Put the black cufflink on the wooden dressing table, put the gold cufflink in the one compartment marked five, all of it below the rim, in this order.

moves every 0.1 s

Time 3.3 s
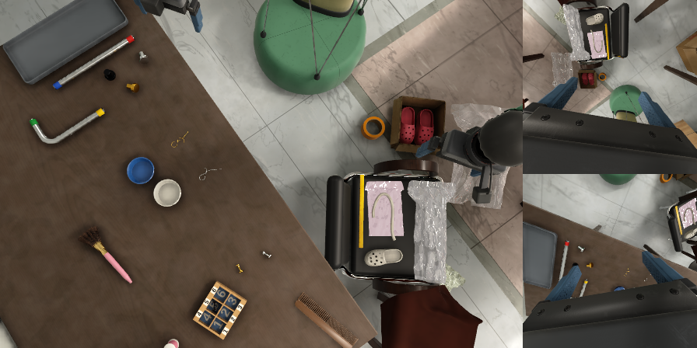C582 R453694360500600500594500466110e365656449 L599707286500600500406500534110e706669351

R499499501500500500460 L499498502
R501500493501505499500
R503503481502512499500
R504505471504517498500 L500499500
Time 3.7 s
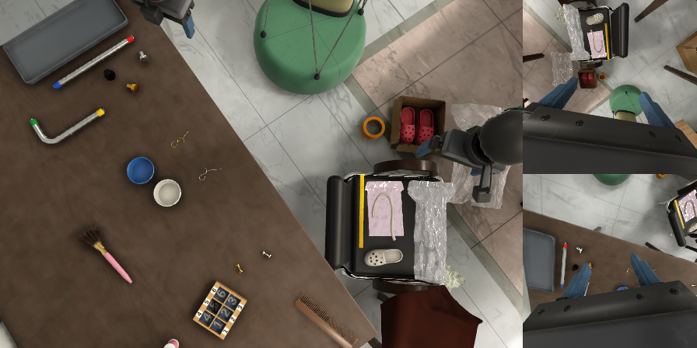C582 R454694356501600502591500458071e366656445 L599707286500600500406500534110e706669351

R505505468504518498500
R505504469503518498500
R505503469503519497500e512499471
R504503470503519497500
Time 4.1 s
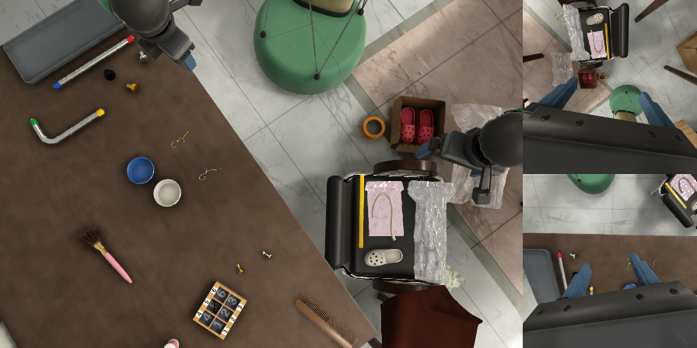C582 R456697340507599508573500432070e371656434 L599707286500600500406500534110e706669351

R504504469502518497500
R504505468502518497500 L499498502
R504505468502518496500
R505504469502519496500
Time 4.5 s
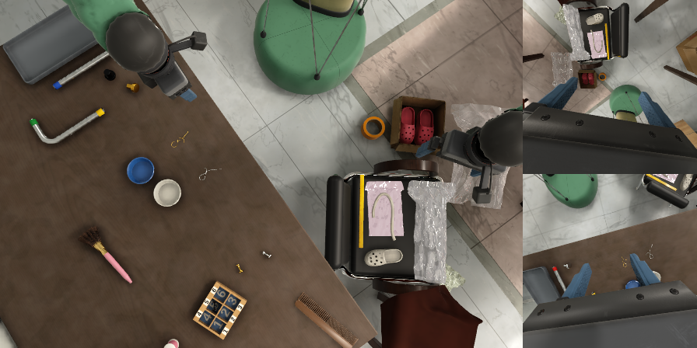C582 R458699327513599509555501417070e375657424 L599707286500600500406500534110e706669351

R504504469501519496500e513503476
R504504468501519496500e513502477
R503503469501518496500
R504504469500518496500
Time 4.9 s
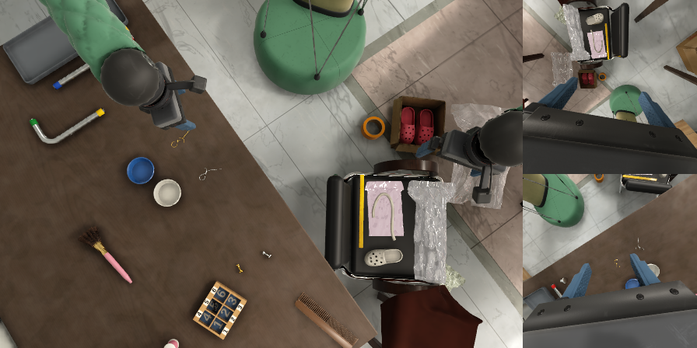C582 R460702311522597507526501404070e380658416 L599707286500600500406500534110e706669351

R503504468500518496500
R503505469500518495500
R503505469500519495500
R504504468499519496500
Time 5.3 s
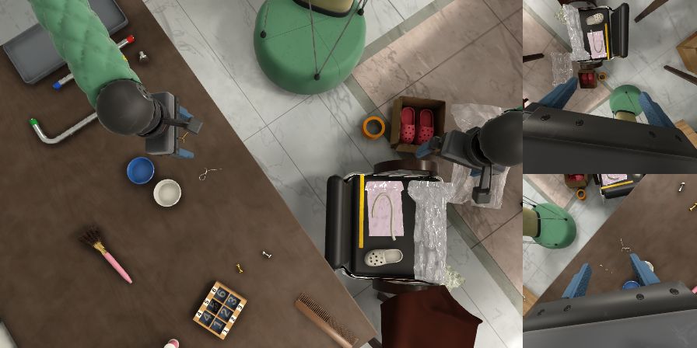C582 R462704299529596502502501400070e384661409 L599707286500600500406500534110e706669351

R503503468499519496500e514504480
R503504468499519496500
R503504469498518496500
R503505469497518496500
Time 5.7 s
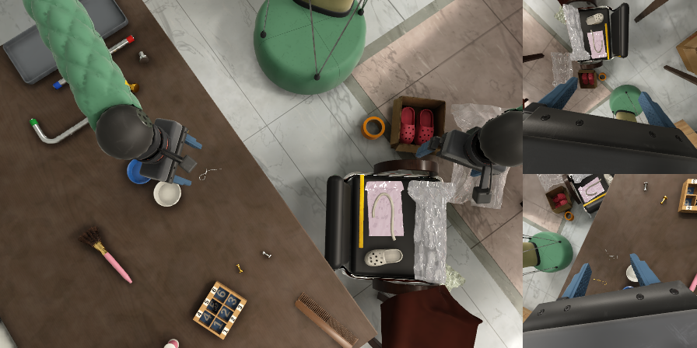C582 R464707283534594490471501404070e388662403 L599707286500600500406500534110e706669351

R502504469497519495500
R502504469497519496500
R503504468497518496500
R503504469497518496500
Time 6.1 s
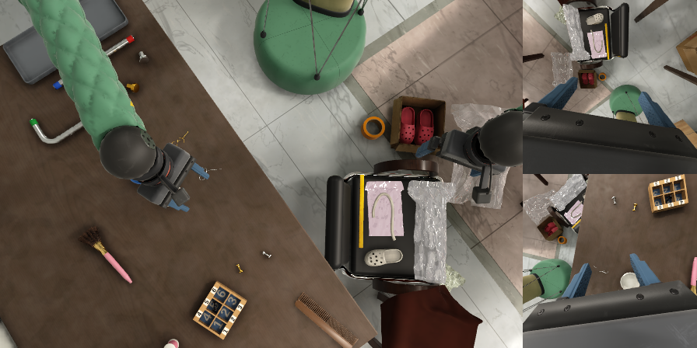C582 R465709268536591478446500416070e393664397 L599707286500600500406500534110e706669351

R502504469497519497500e516502483
R502503470497518497500
R502503470496518497500
R503504469496519497500
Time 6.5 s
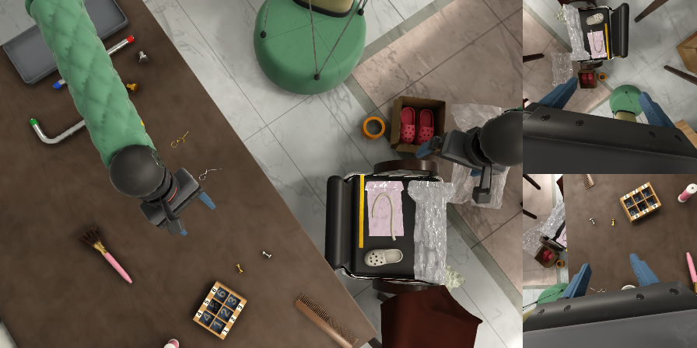C582 R466712254532588465425501434070e398664392 L599707286500600500406500534110e706669352

R502504469496519498500
R502503470495518498500
R502504470495518498500
R502504470495519498500
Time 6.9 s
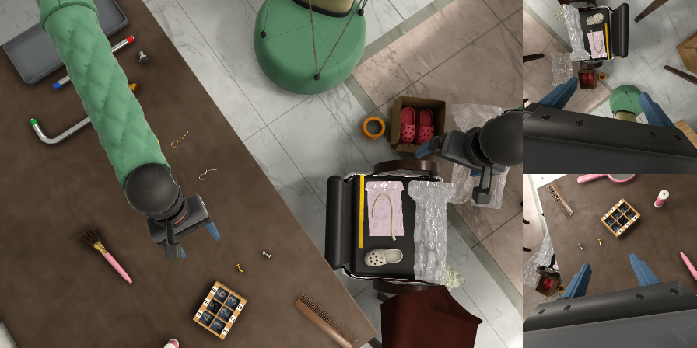C582 R468714240523585452410501457070e404663386 L599707286500600500406500534110e706669351

R502504470495519499500
R502504470495518499500
R502504470495518499500
R501506471495519500500
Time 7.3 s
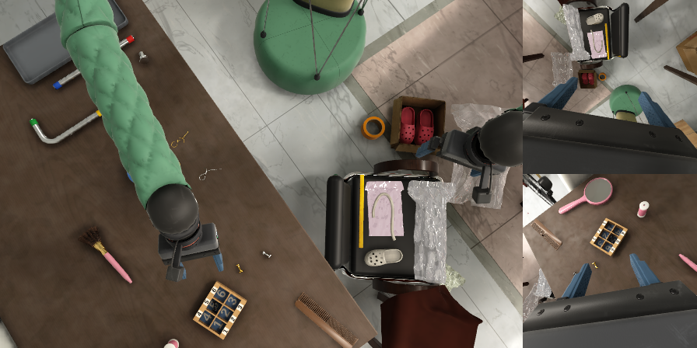C582 R469717228513581443402501480070e414663378 L599707286500600500406500534110e706669351

R502507472495519501500
R502508472495519501500
R502509473495519501500e544508474
R502512474494519501500e547511473
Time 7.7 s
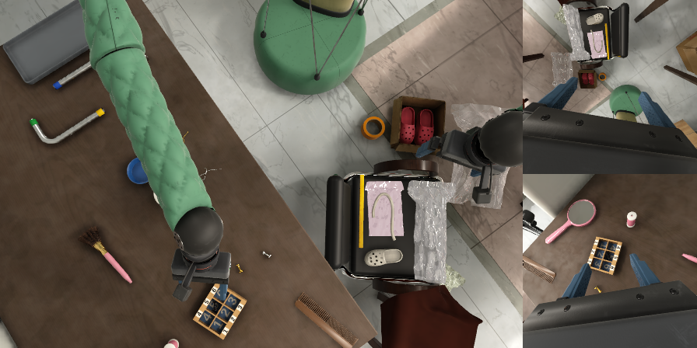C582 R470722214493577436401500511070e428663369 L599707286500600500406500534110e706669351

R502514475495519501500e551516474
R501519478495519502500
R501522483495519502500
R500525490496518502500
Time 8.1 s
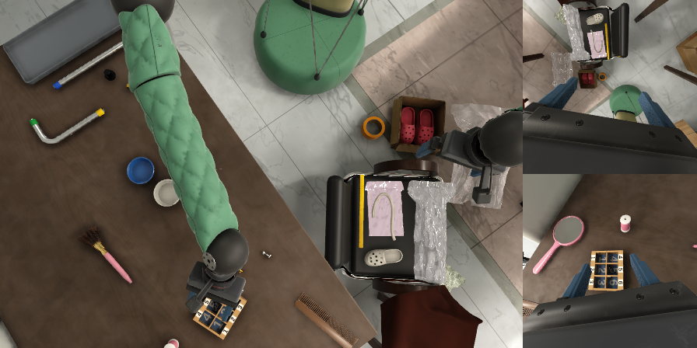C582 R470732204474572436408501538070e445667361 L599707286500600500406500534110e706669351

R499524496496516503500
R499517501497512503500
hold
hold
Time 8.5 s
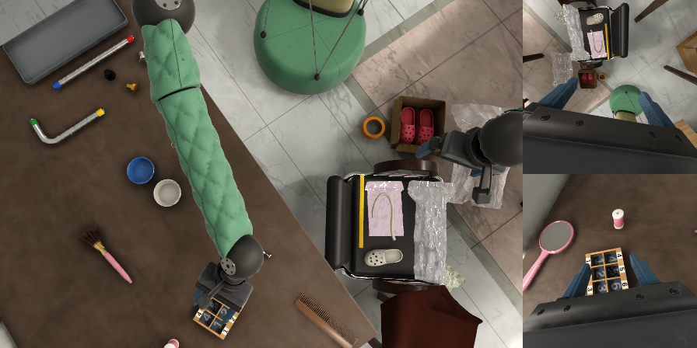C582 R470738203464570438414500551070e453672357 L599707286500600500406500534110e706669351

hold
R500500502500500500460
R500506501500500500460
R501512501500500500460
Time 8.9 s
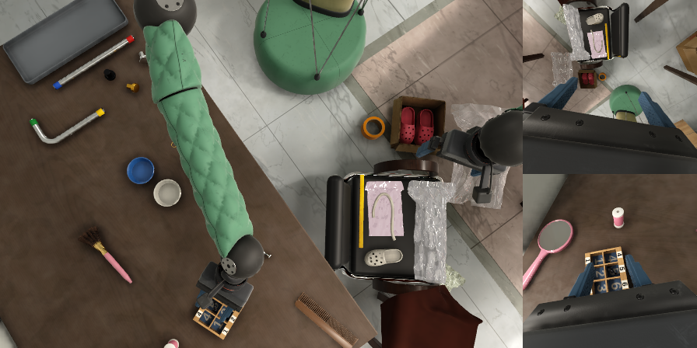C582 R471740203464570438414500550044e454673357 L599707286500600500406500534110e706669351

R500514501500500500460
R500512501500500500473
R500510501
R501507502
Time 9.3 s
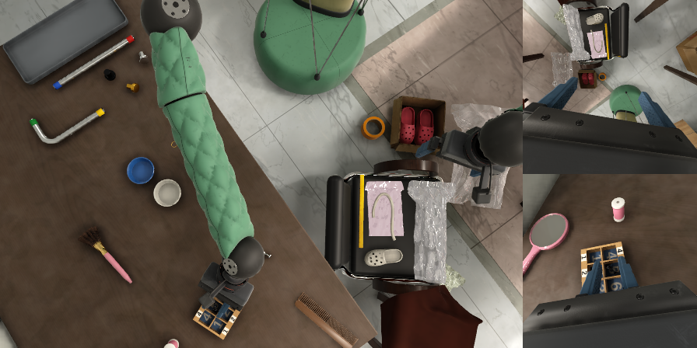C582 R471746202464570438414500551030e456677356 L599707286500600500406500534110e706669351

R500503503
R500500503
hold
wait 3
R500499502
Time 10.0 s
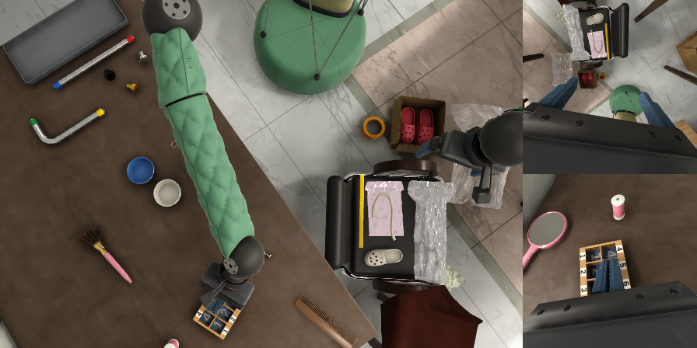C582 R471747202464570438414500550003e456678356 L599707286500600500406500534110e706669351

R500501502
R500503502
R499502502
R499501502499500500506
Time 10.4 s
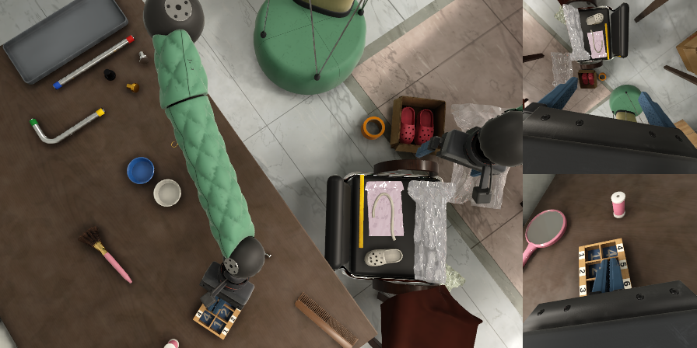C582 R471748202464570438414500550003e457679356 L599707286500600500406500534110e706669351

hold
R500500503
R500500503
R500501502
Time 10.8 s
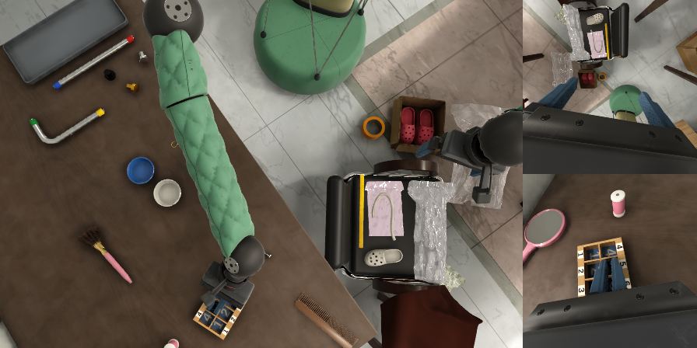C582 R471749202464569438414500550008e457679356 L599707286500600500406500534110e706669351

R499501502
R500501502
R499502503
R500503502
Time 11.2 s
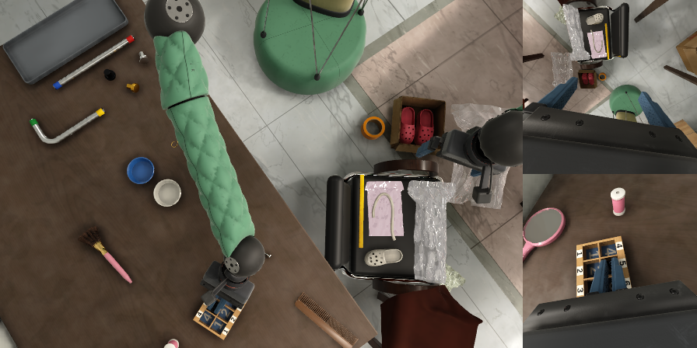C582 R471750202464569438414500550008e457680356 L599707286500600500406500534110e706669351

R499502502
hold
R499502502
hold
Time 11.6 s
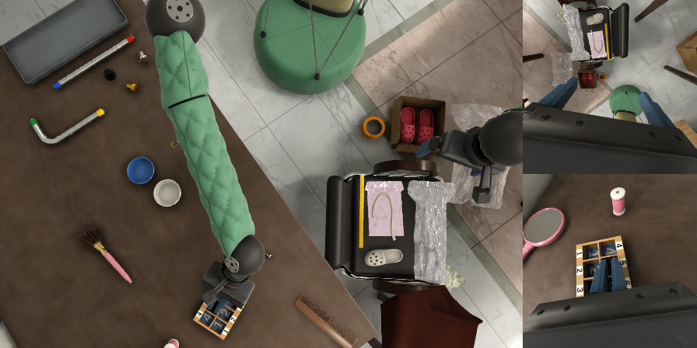C582 R471751202464569437414500550008e457680356 L599707286500600500406500534110e705669351

R499502502501500500497
hold
hold
hold
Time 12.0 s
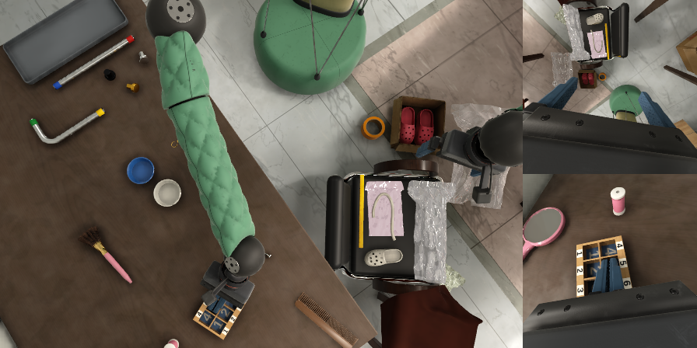C582 R471751202463569438414500550003e457680356 L599707286500600500406500534110e705669351

hold
hold
R499498502
R499494502
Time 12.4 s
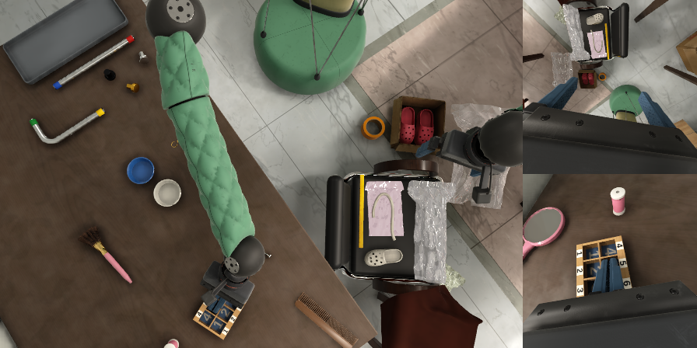C582 R471751202463569438414500550003e457680356 L599707286500600500406500534110e705669351

R499487502
R500481504500499500500
R500478510500493500500
R499479517500487499500
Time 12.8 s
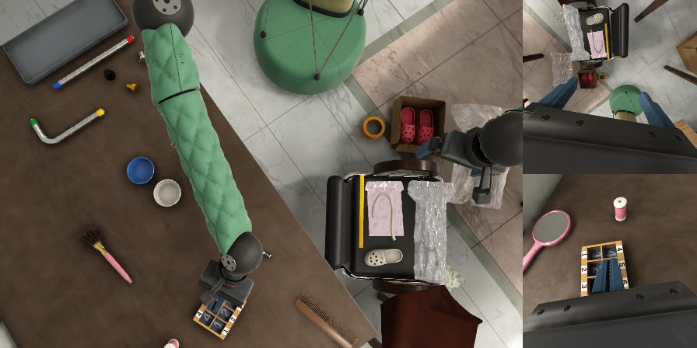C582 R471745204466569437412499547003e452676358 L599707286500600500406500534110e706669351

R496483524500485499500
R497492530500483500500e462490516
R498496533500482500500e461492519
R499498533500483499500
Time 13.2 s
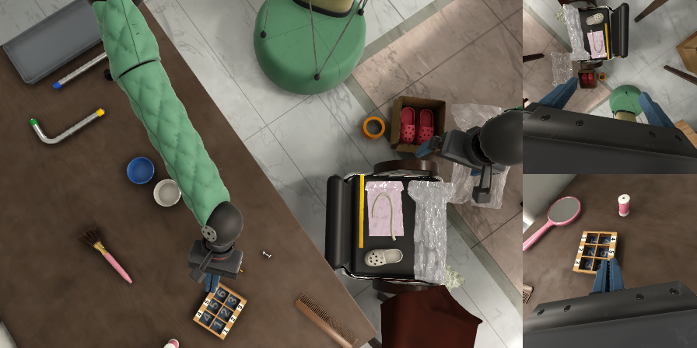C582 R470741217484569430402500521003e431667367 L599707286500600500406500534110e706669351

R499502532500483499500
R498507531500482500500
R498514526500483500500
R499519518500485499500
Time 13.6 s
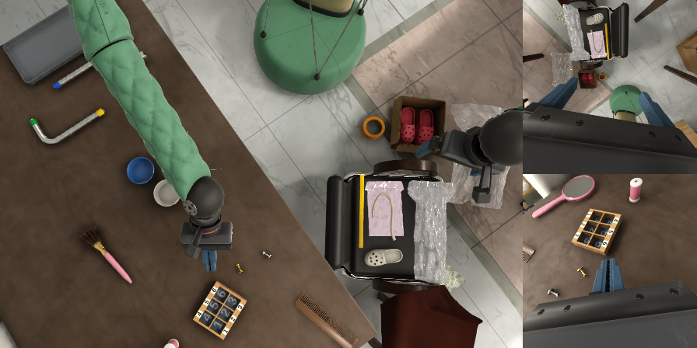C582 R470745228502569428400500497003e415667376 L598707286500600500406500534110e706669351

R500520511501488499500
R500515505500492500500
R500509502500496500500
R499506502
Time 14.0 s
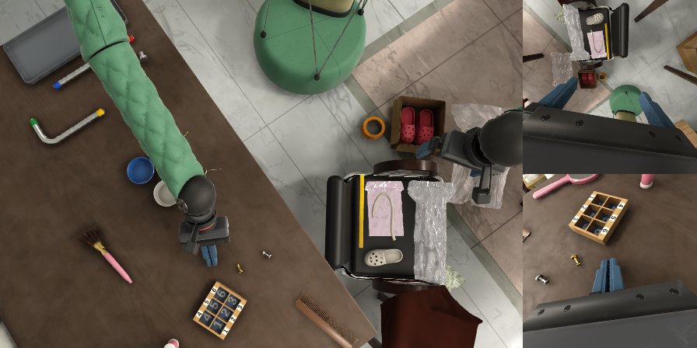C582 R470751229509569429401500487003e412671378 L599707286500600500406500534110e706669351

R500501502e509505493
hold
R500499502
R499499502
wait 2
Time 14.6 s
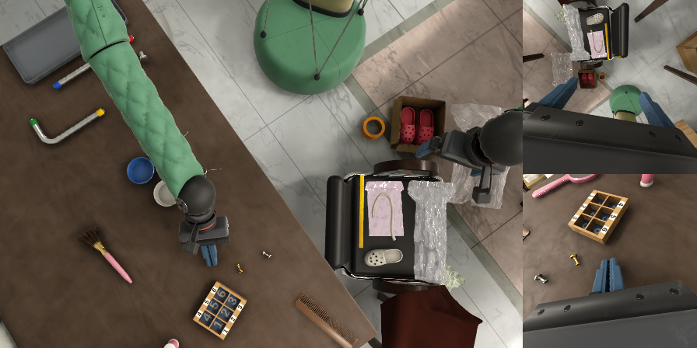C582 R470752230510569429401500487003e413671378 L599707286500600500406500534110e706669351

R500499502500500500506
hold
hold
hold
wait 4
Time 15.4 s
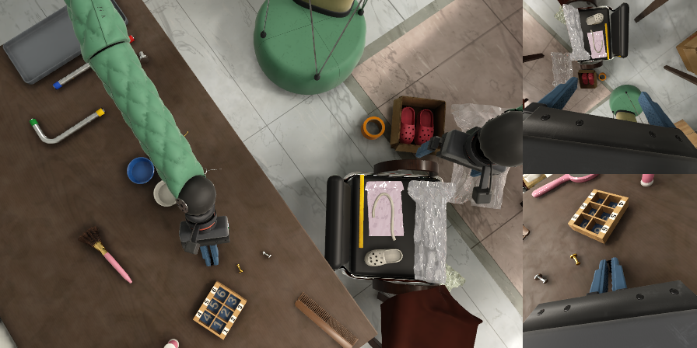C582 R470752230510570429401500487008e413671378 L599707286500600500406500534110e706669351

hold
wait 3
R499497503
hold
R499497503
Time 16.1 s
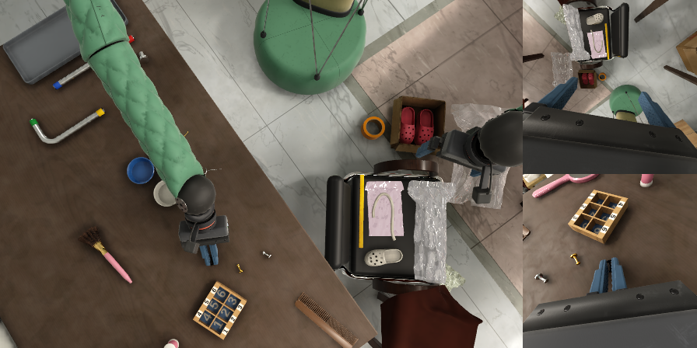C582 R469751230510569429401500487008e412671378 L599707286500600500406500534110e706669351

hold
hold
R500492502500500500526
R501485501500499500500
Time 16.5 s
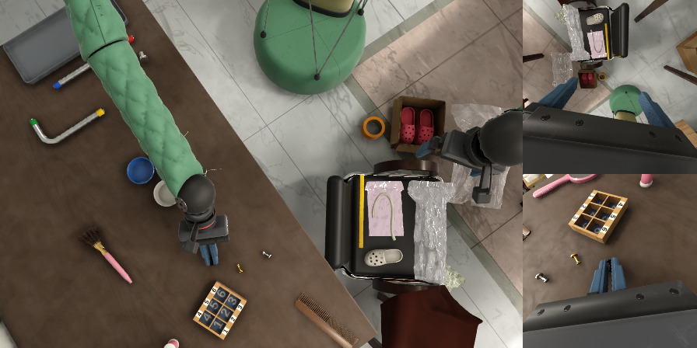C582 R469750230510570429401500487012e412670379 L599707286500600500406500534110e706669351

R505480500500493500500
R511480499501487500500
R517484498501484500500
R523491497501483500500
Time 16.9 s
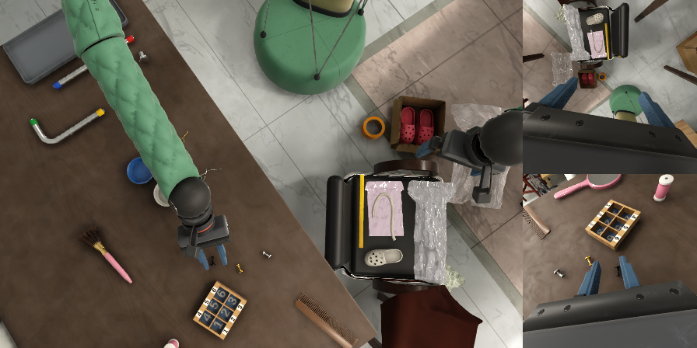C582 R474743229520570432404500471034e412668379 L599707286500600500406500534110e706669351

R526496496501482500500
R525500495501483500500
R522505497500484500500
R516508499500486501500
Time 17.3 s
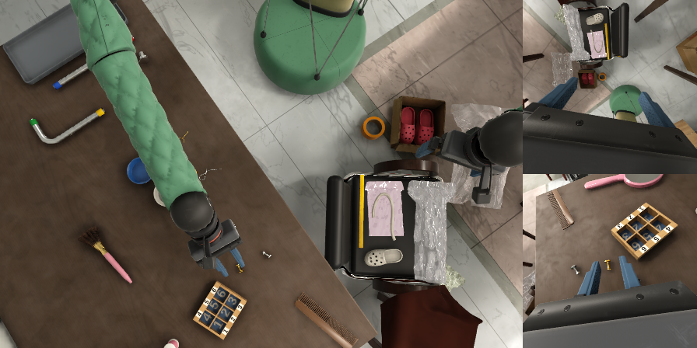C582 R485744226536572440414500448034e417678375 L599707286500600500406500534110e706669351

R508505500500492500500
hold
hold
hold
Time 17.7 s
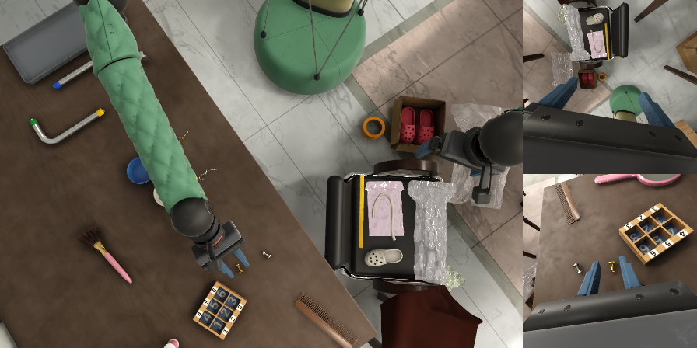C582 R487745226541572443418500442034e418683375 L599707286500600500406500534110e706669351

hold
hold
R500498501
R500498501500500501500
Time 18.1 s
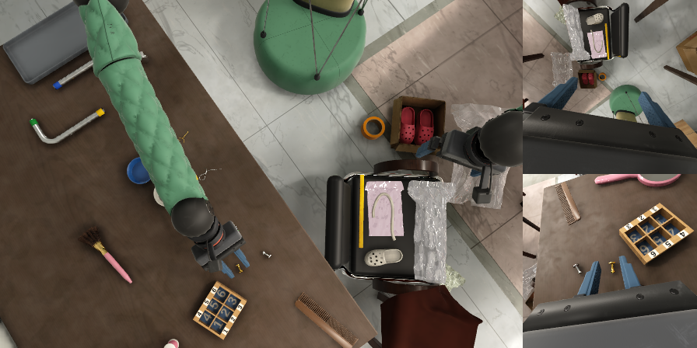C582 R487746226540572443418500442034e418683374 L599707286500600500406500534110e706669351

R500498501
hold
hold
R500505500500503500480
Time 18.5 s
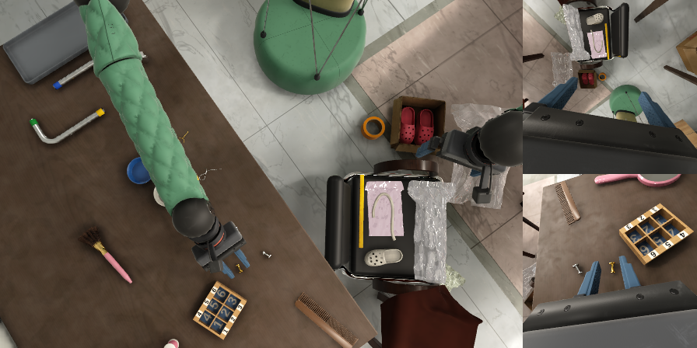C582 R487746226540572443418500443034e418682374 L599707286500600500406500534110e706669351

R500511499500507500500e513504492
R501511500e513505492
R500507501
R499505502
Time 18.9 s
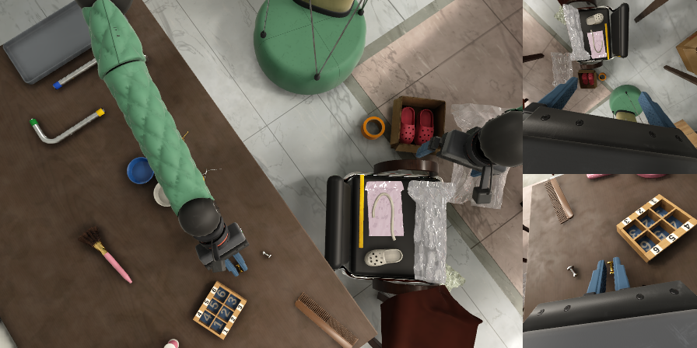C582 R487751225536572441415500447014e420681373 L599707286500600500406500534110e706669351

R499503502
R499500502
hold
hold
hold
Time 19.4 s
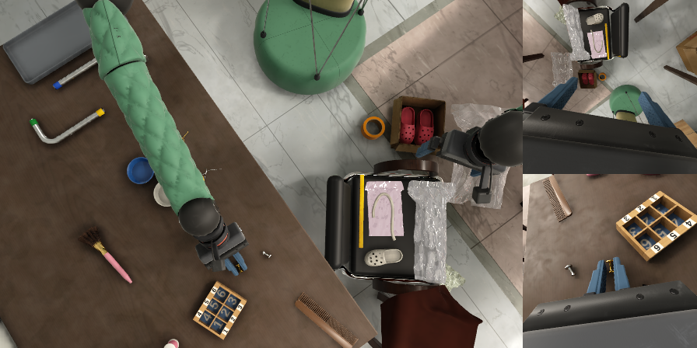C582 R487752225536572441415500447014e420682373 L599707286500600500406500534110e706669351

hold
hold
R499498502
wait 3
R500498502500501500497
hold
R500498502500500500497
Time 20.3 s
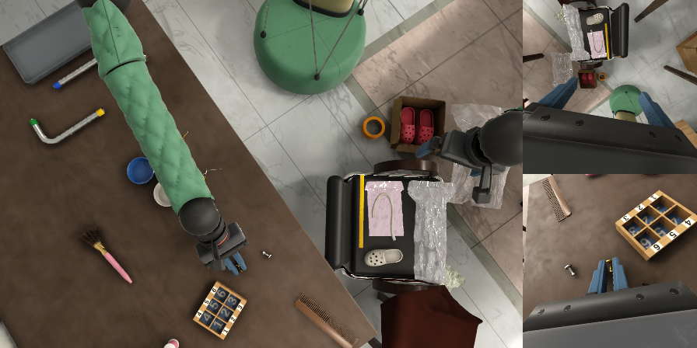C582 R487752225536572441415500448011e420682373 L599707286500600500406500534110e706669351

hold
R499498501499500500497
hold
R500498502500500500497
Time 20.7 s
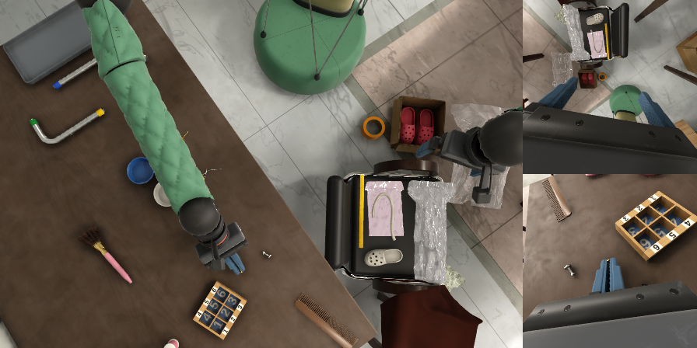C582 R487752225536572441415500448003e420682373 L599707286500600500406500534110e706669351

hold
hold
R500497502500500500507
hold
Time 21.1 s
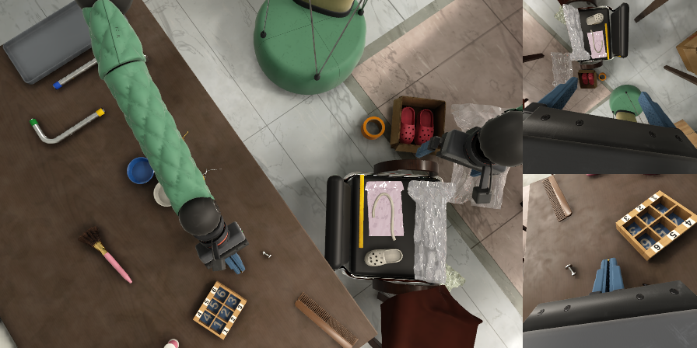C582 R487752225536572441415500448003e420682373 L599707286500600500406500534110e706669351

hold
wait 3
R499490501500503500500
R498482500500507500500
R497477499499512500500
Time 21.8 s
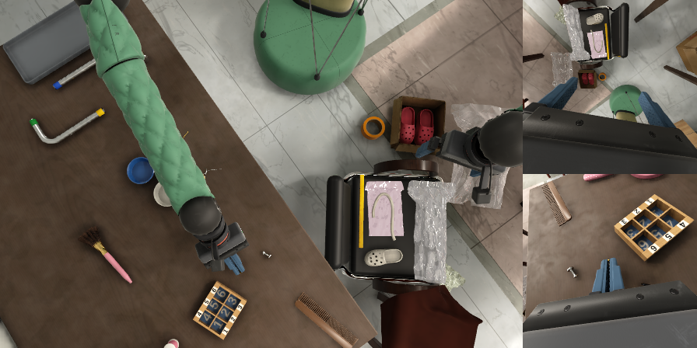C582 R487748225533572439412500452003e420678373 L599707286500600500406500534110e706669351

R496479497500516500500
R494481493500518500500
R492486489500519500500
R490491487500519500500e529488484
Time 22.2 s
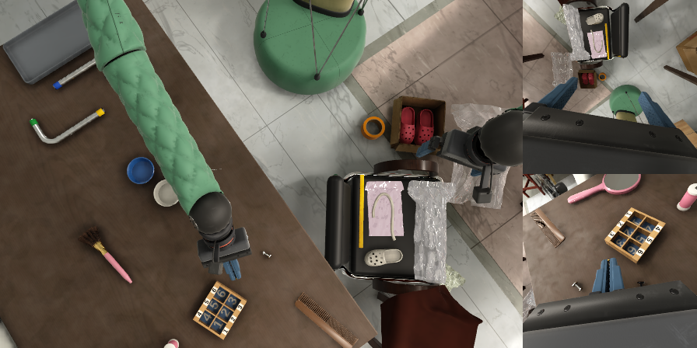C582 R484741222518572433403500475003e424665371 L599707286500600500406500534110e706669351

R488493485500519500500
R488494485500519501500
R488497486500518501500
R488497486500518500500
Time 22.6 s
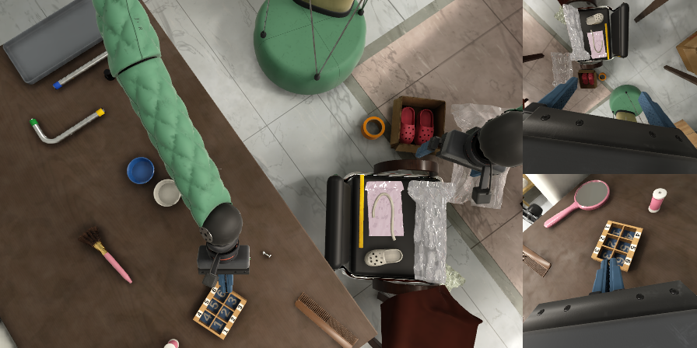C582 R479740214498572431400500503003e435660366 L599707286500600500406500534110e706669351

R488498486500519500500
R488499486499519501500
R488500486499518501500
R488502487500518500500
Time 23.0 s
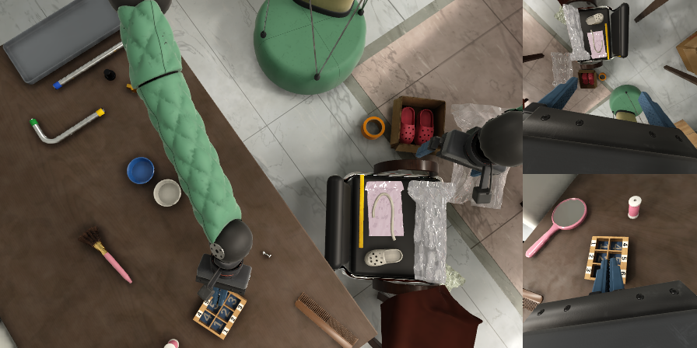C582 R475740208482572433404500526003e446663360 L599707286500600500406500534110e706669351

R489504488500518500500
R493508492500516500500
R496510497500513500500
R498508501
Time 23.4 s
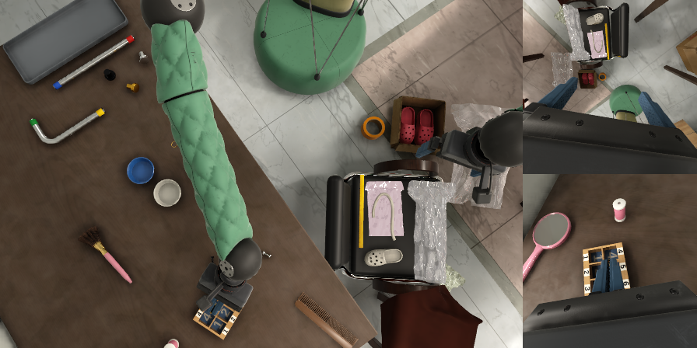C582 R471744202465572440414500551003e460670356 L599707286500600500406500534110e706669351

R498501503500502501500
hold
hold
hold
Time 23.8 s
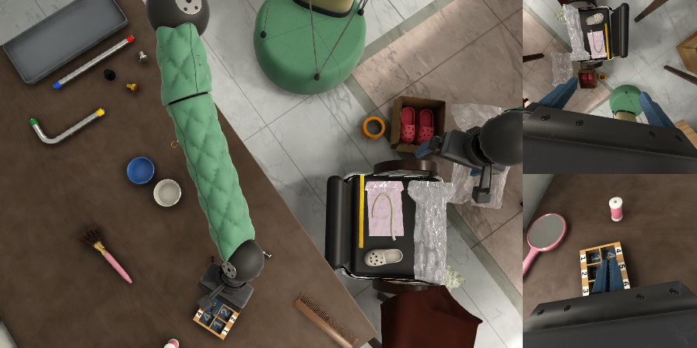C582 R470745202463572441415500553003e461671355 L599707286500600500406500534110e706669351

R501499502
R501500501
R500501502
R499502502
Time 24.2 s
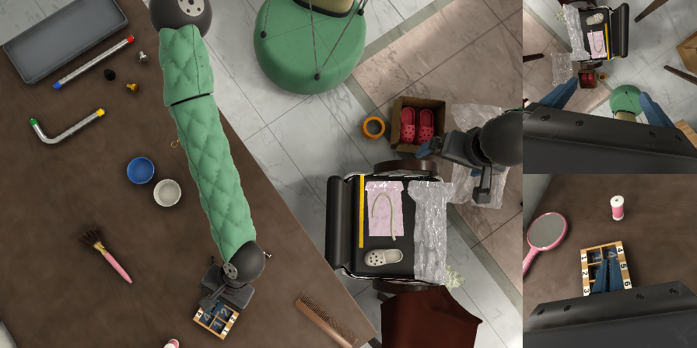C582 R471746202463572441415500553003e461672355 L599707286500600500406500534110e706669351

R499503503
R500503503
R500502503
R500502502
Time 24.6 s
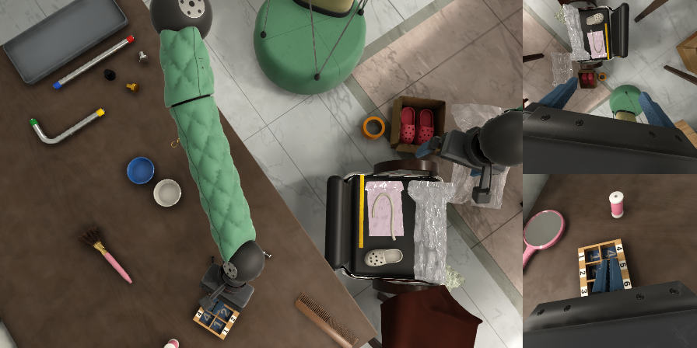C582 R471748202463572441415500553003e462673355 L599707286500600500406500534110e706669351

R500502502
R500502503
R500502503
R499502503
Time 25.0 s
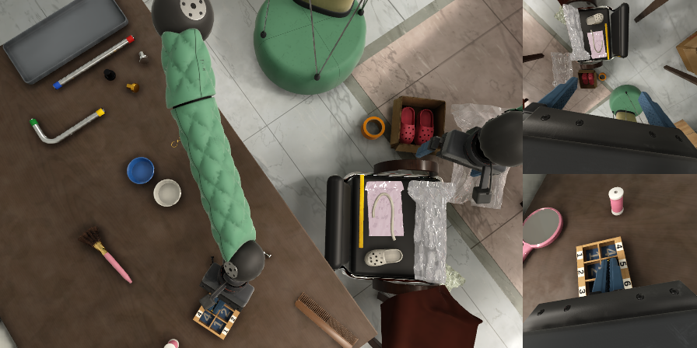C582 R471750202463572441415500553003e462674355 L599707286500600500406500534110e706669351

hold
R500499503
hold
hold
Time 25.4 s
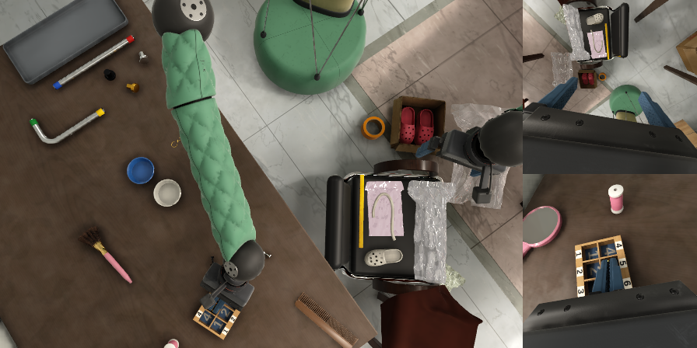C582 R471751202463572441415500553003e462675355 L599707286500600500406500534110e706669351

R499497502499500500510
R499498502499500500505
hold
R500498503
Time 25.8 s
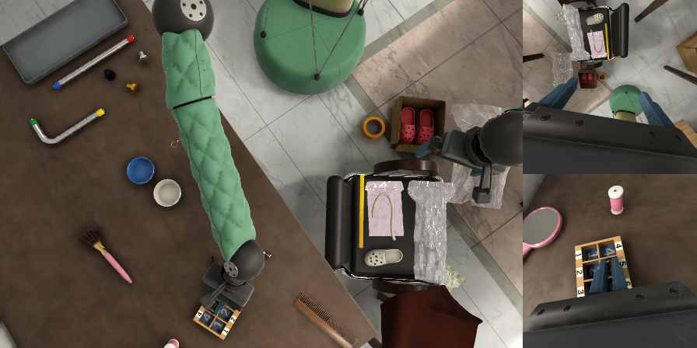C582 R471751202463572441415500553006e462675355 L599707286500600500406500534110e706669351

hold
hold
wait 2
R500494503
R500490502
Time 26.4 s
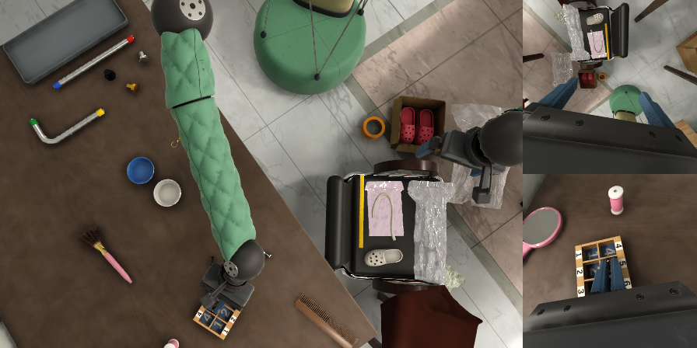C582 R471750202463572441415500553006e462674355 L599707286500600500406500534110e706669351

R500485502
R500480503500500500540
R500473504500500500540
R501468506500500500540
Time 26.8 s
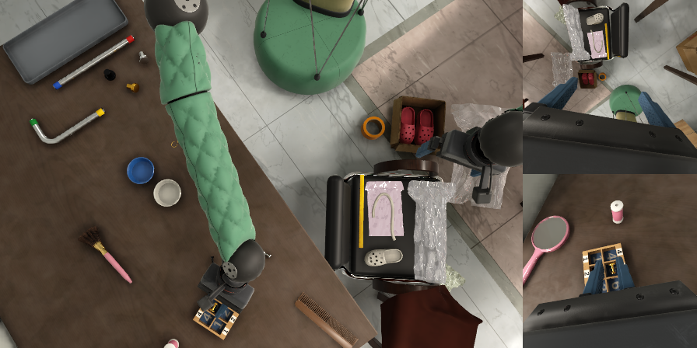C582 R471743202463572441415500553023e460670355 L599707286500600500406500534110e706669351

R505463510500500500540
R508459514500500500525e501479502
R509461516
R509463517
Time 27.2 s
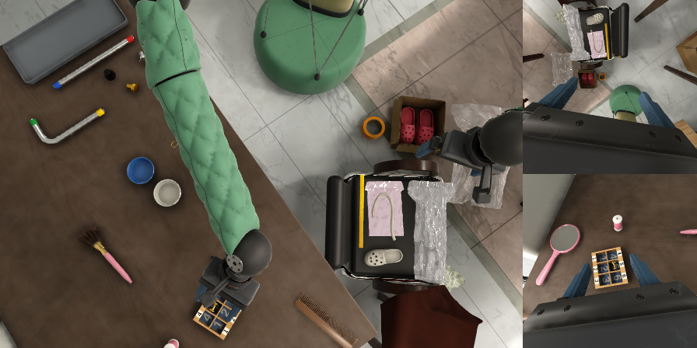C582 R475725208463571441415500553070e455656358 L599707286500600500406500534110e706669351

R508470515
R505474512
R503485508
hold
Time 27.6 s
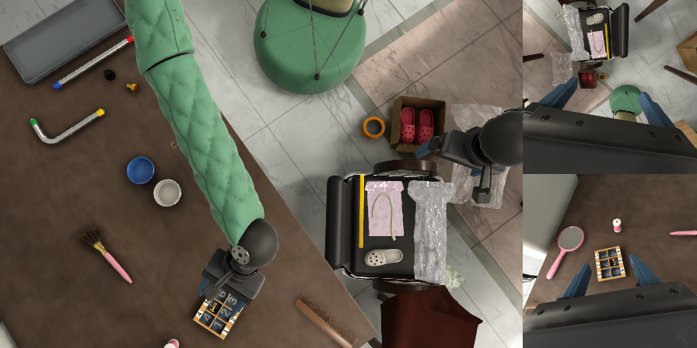C582 R477717212463572441415500553070e452647361 L599707286500600500406500534110e706669351

hold
hold
hold
hold
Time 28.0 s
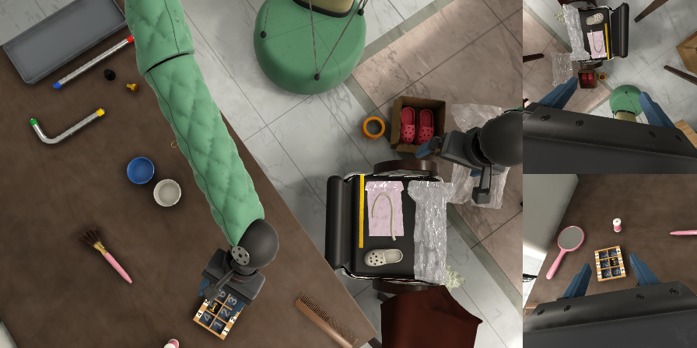C582 R477717212463572441415500553070e452647361 L599707286500600500406500534110e706669351

hold
hold
hold
hold
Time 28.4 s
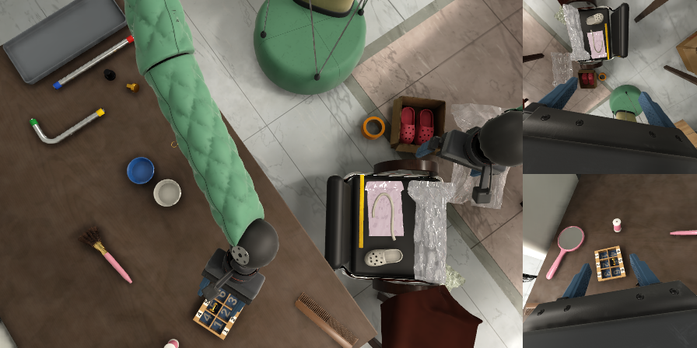C582 R477717212463572441415500553070e452647361 L599707286500600500406500534110e706669351

done
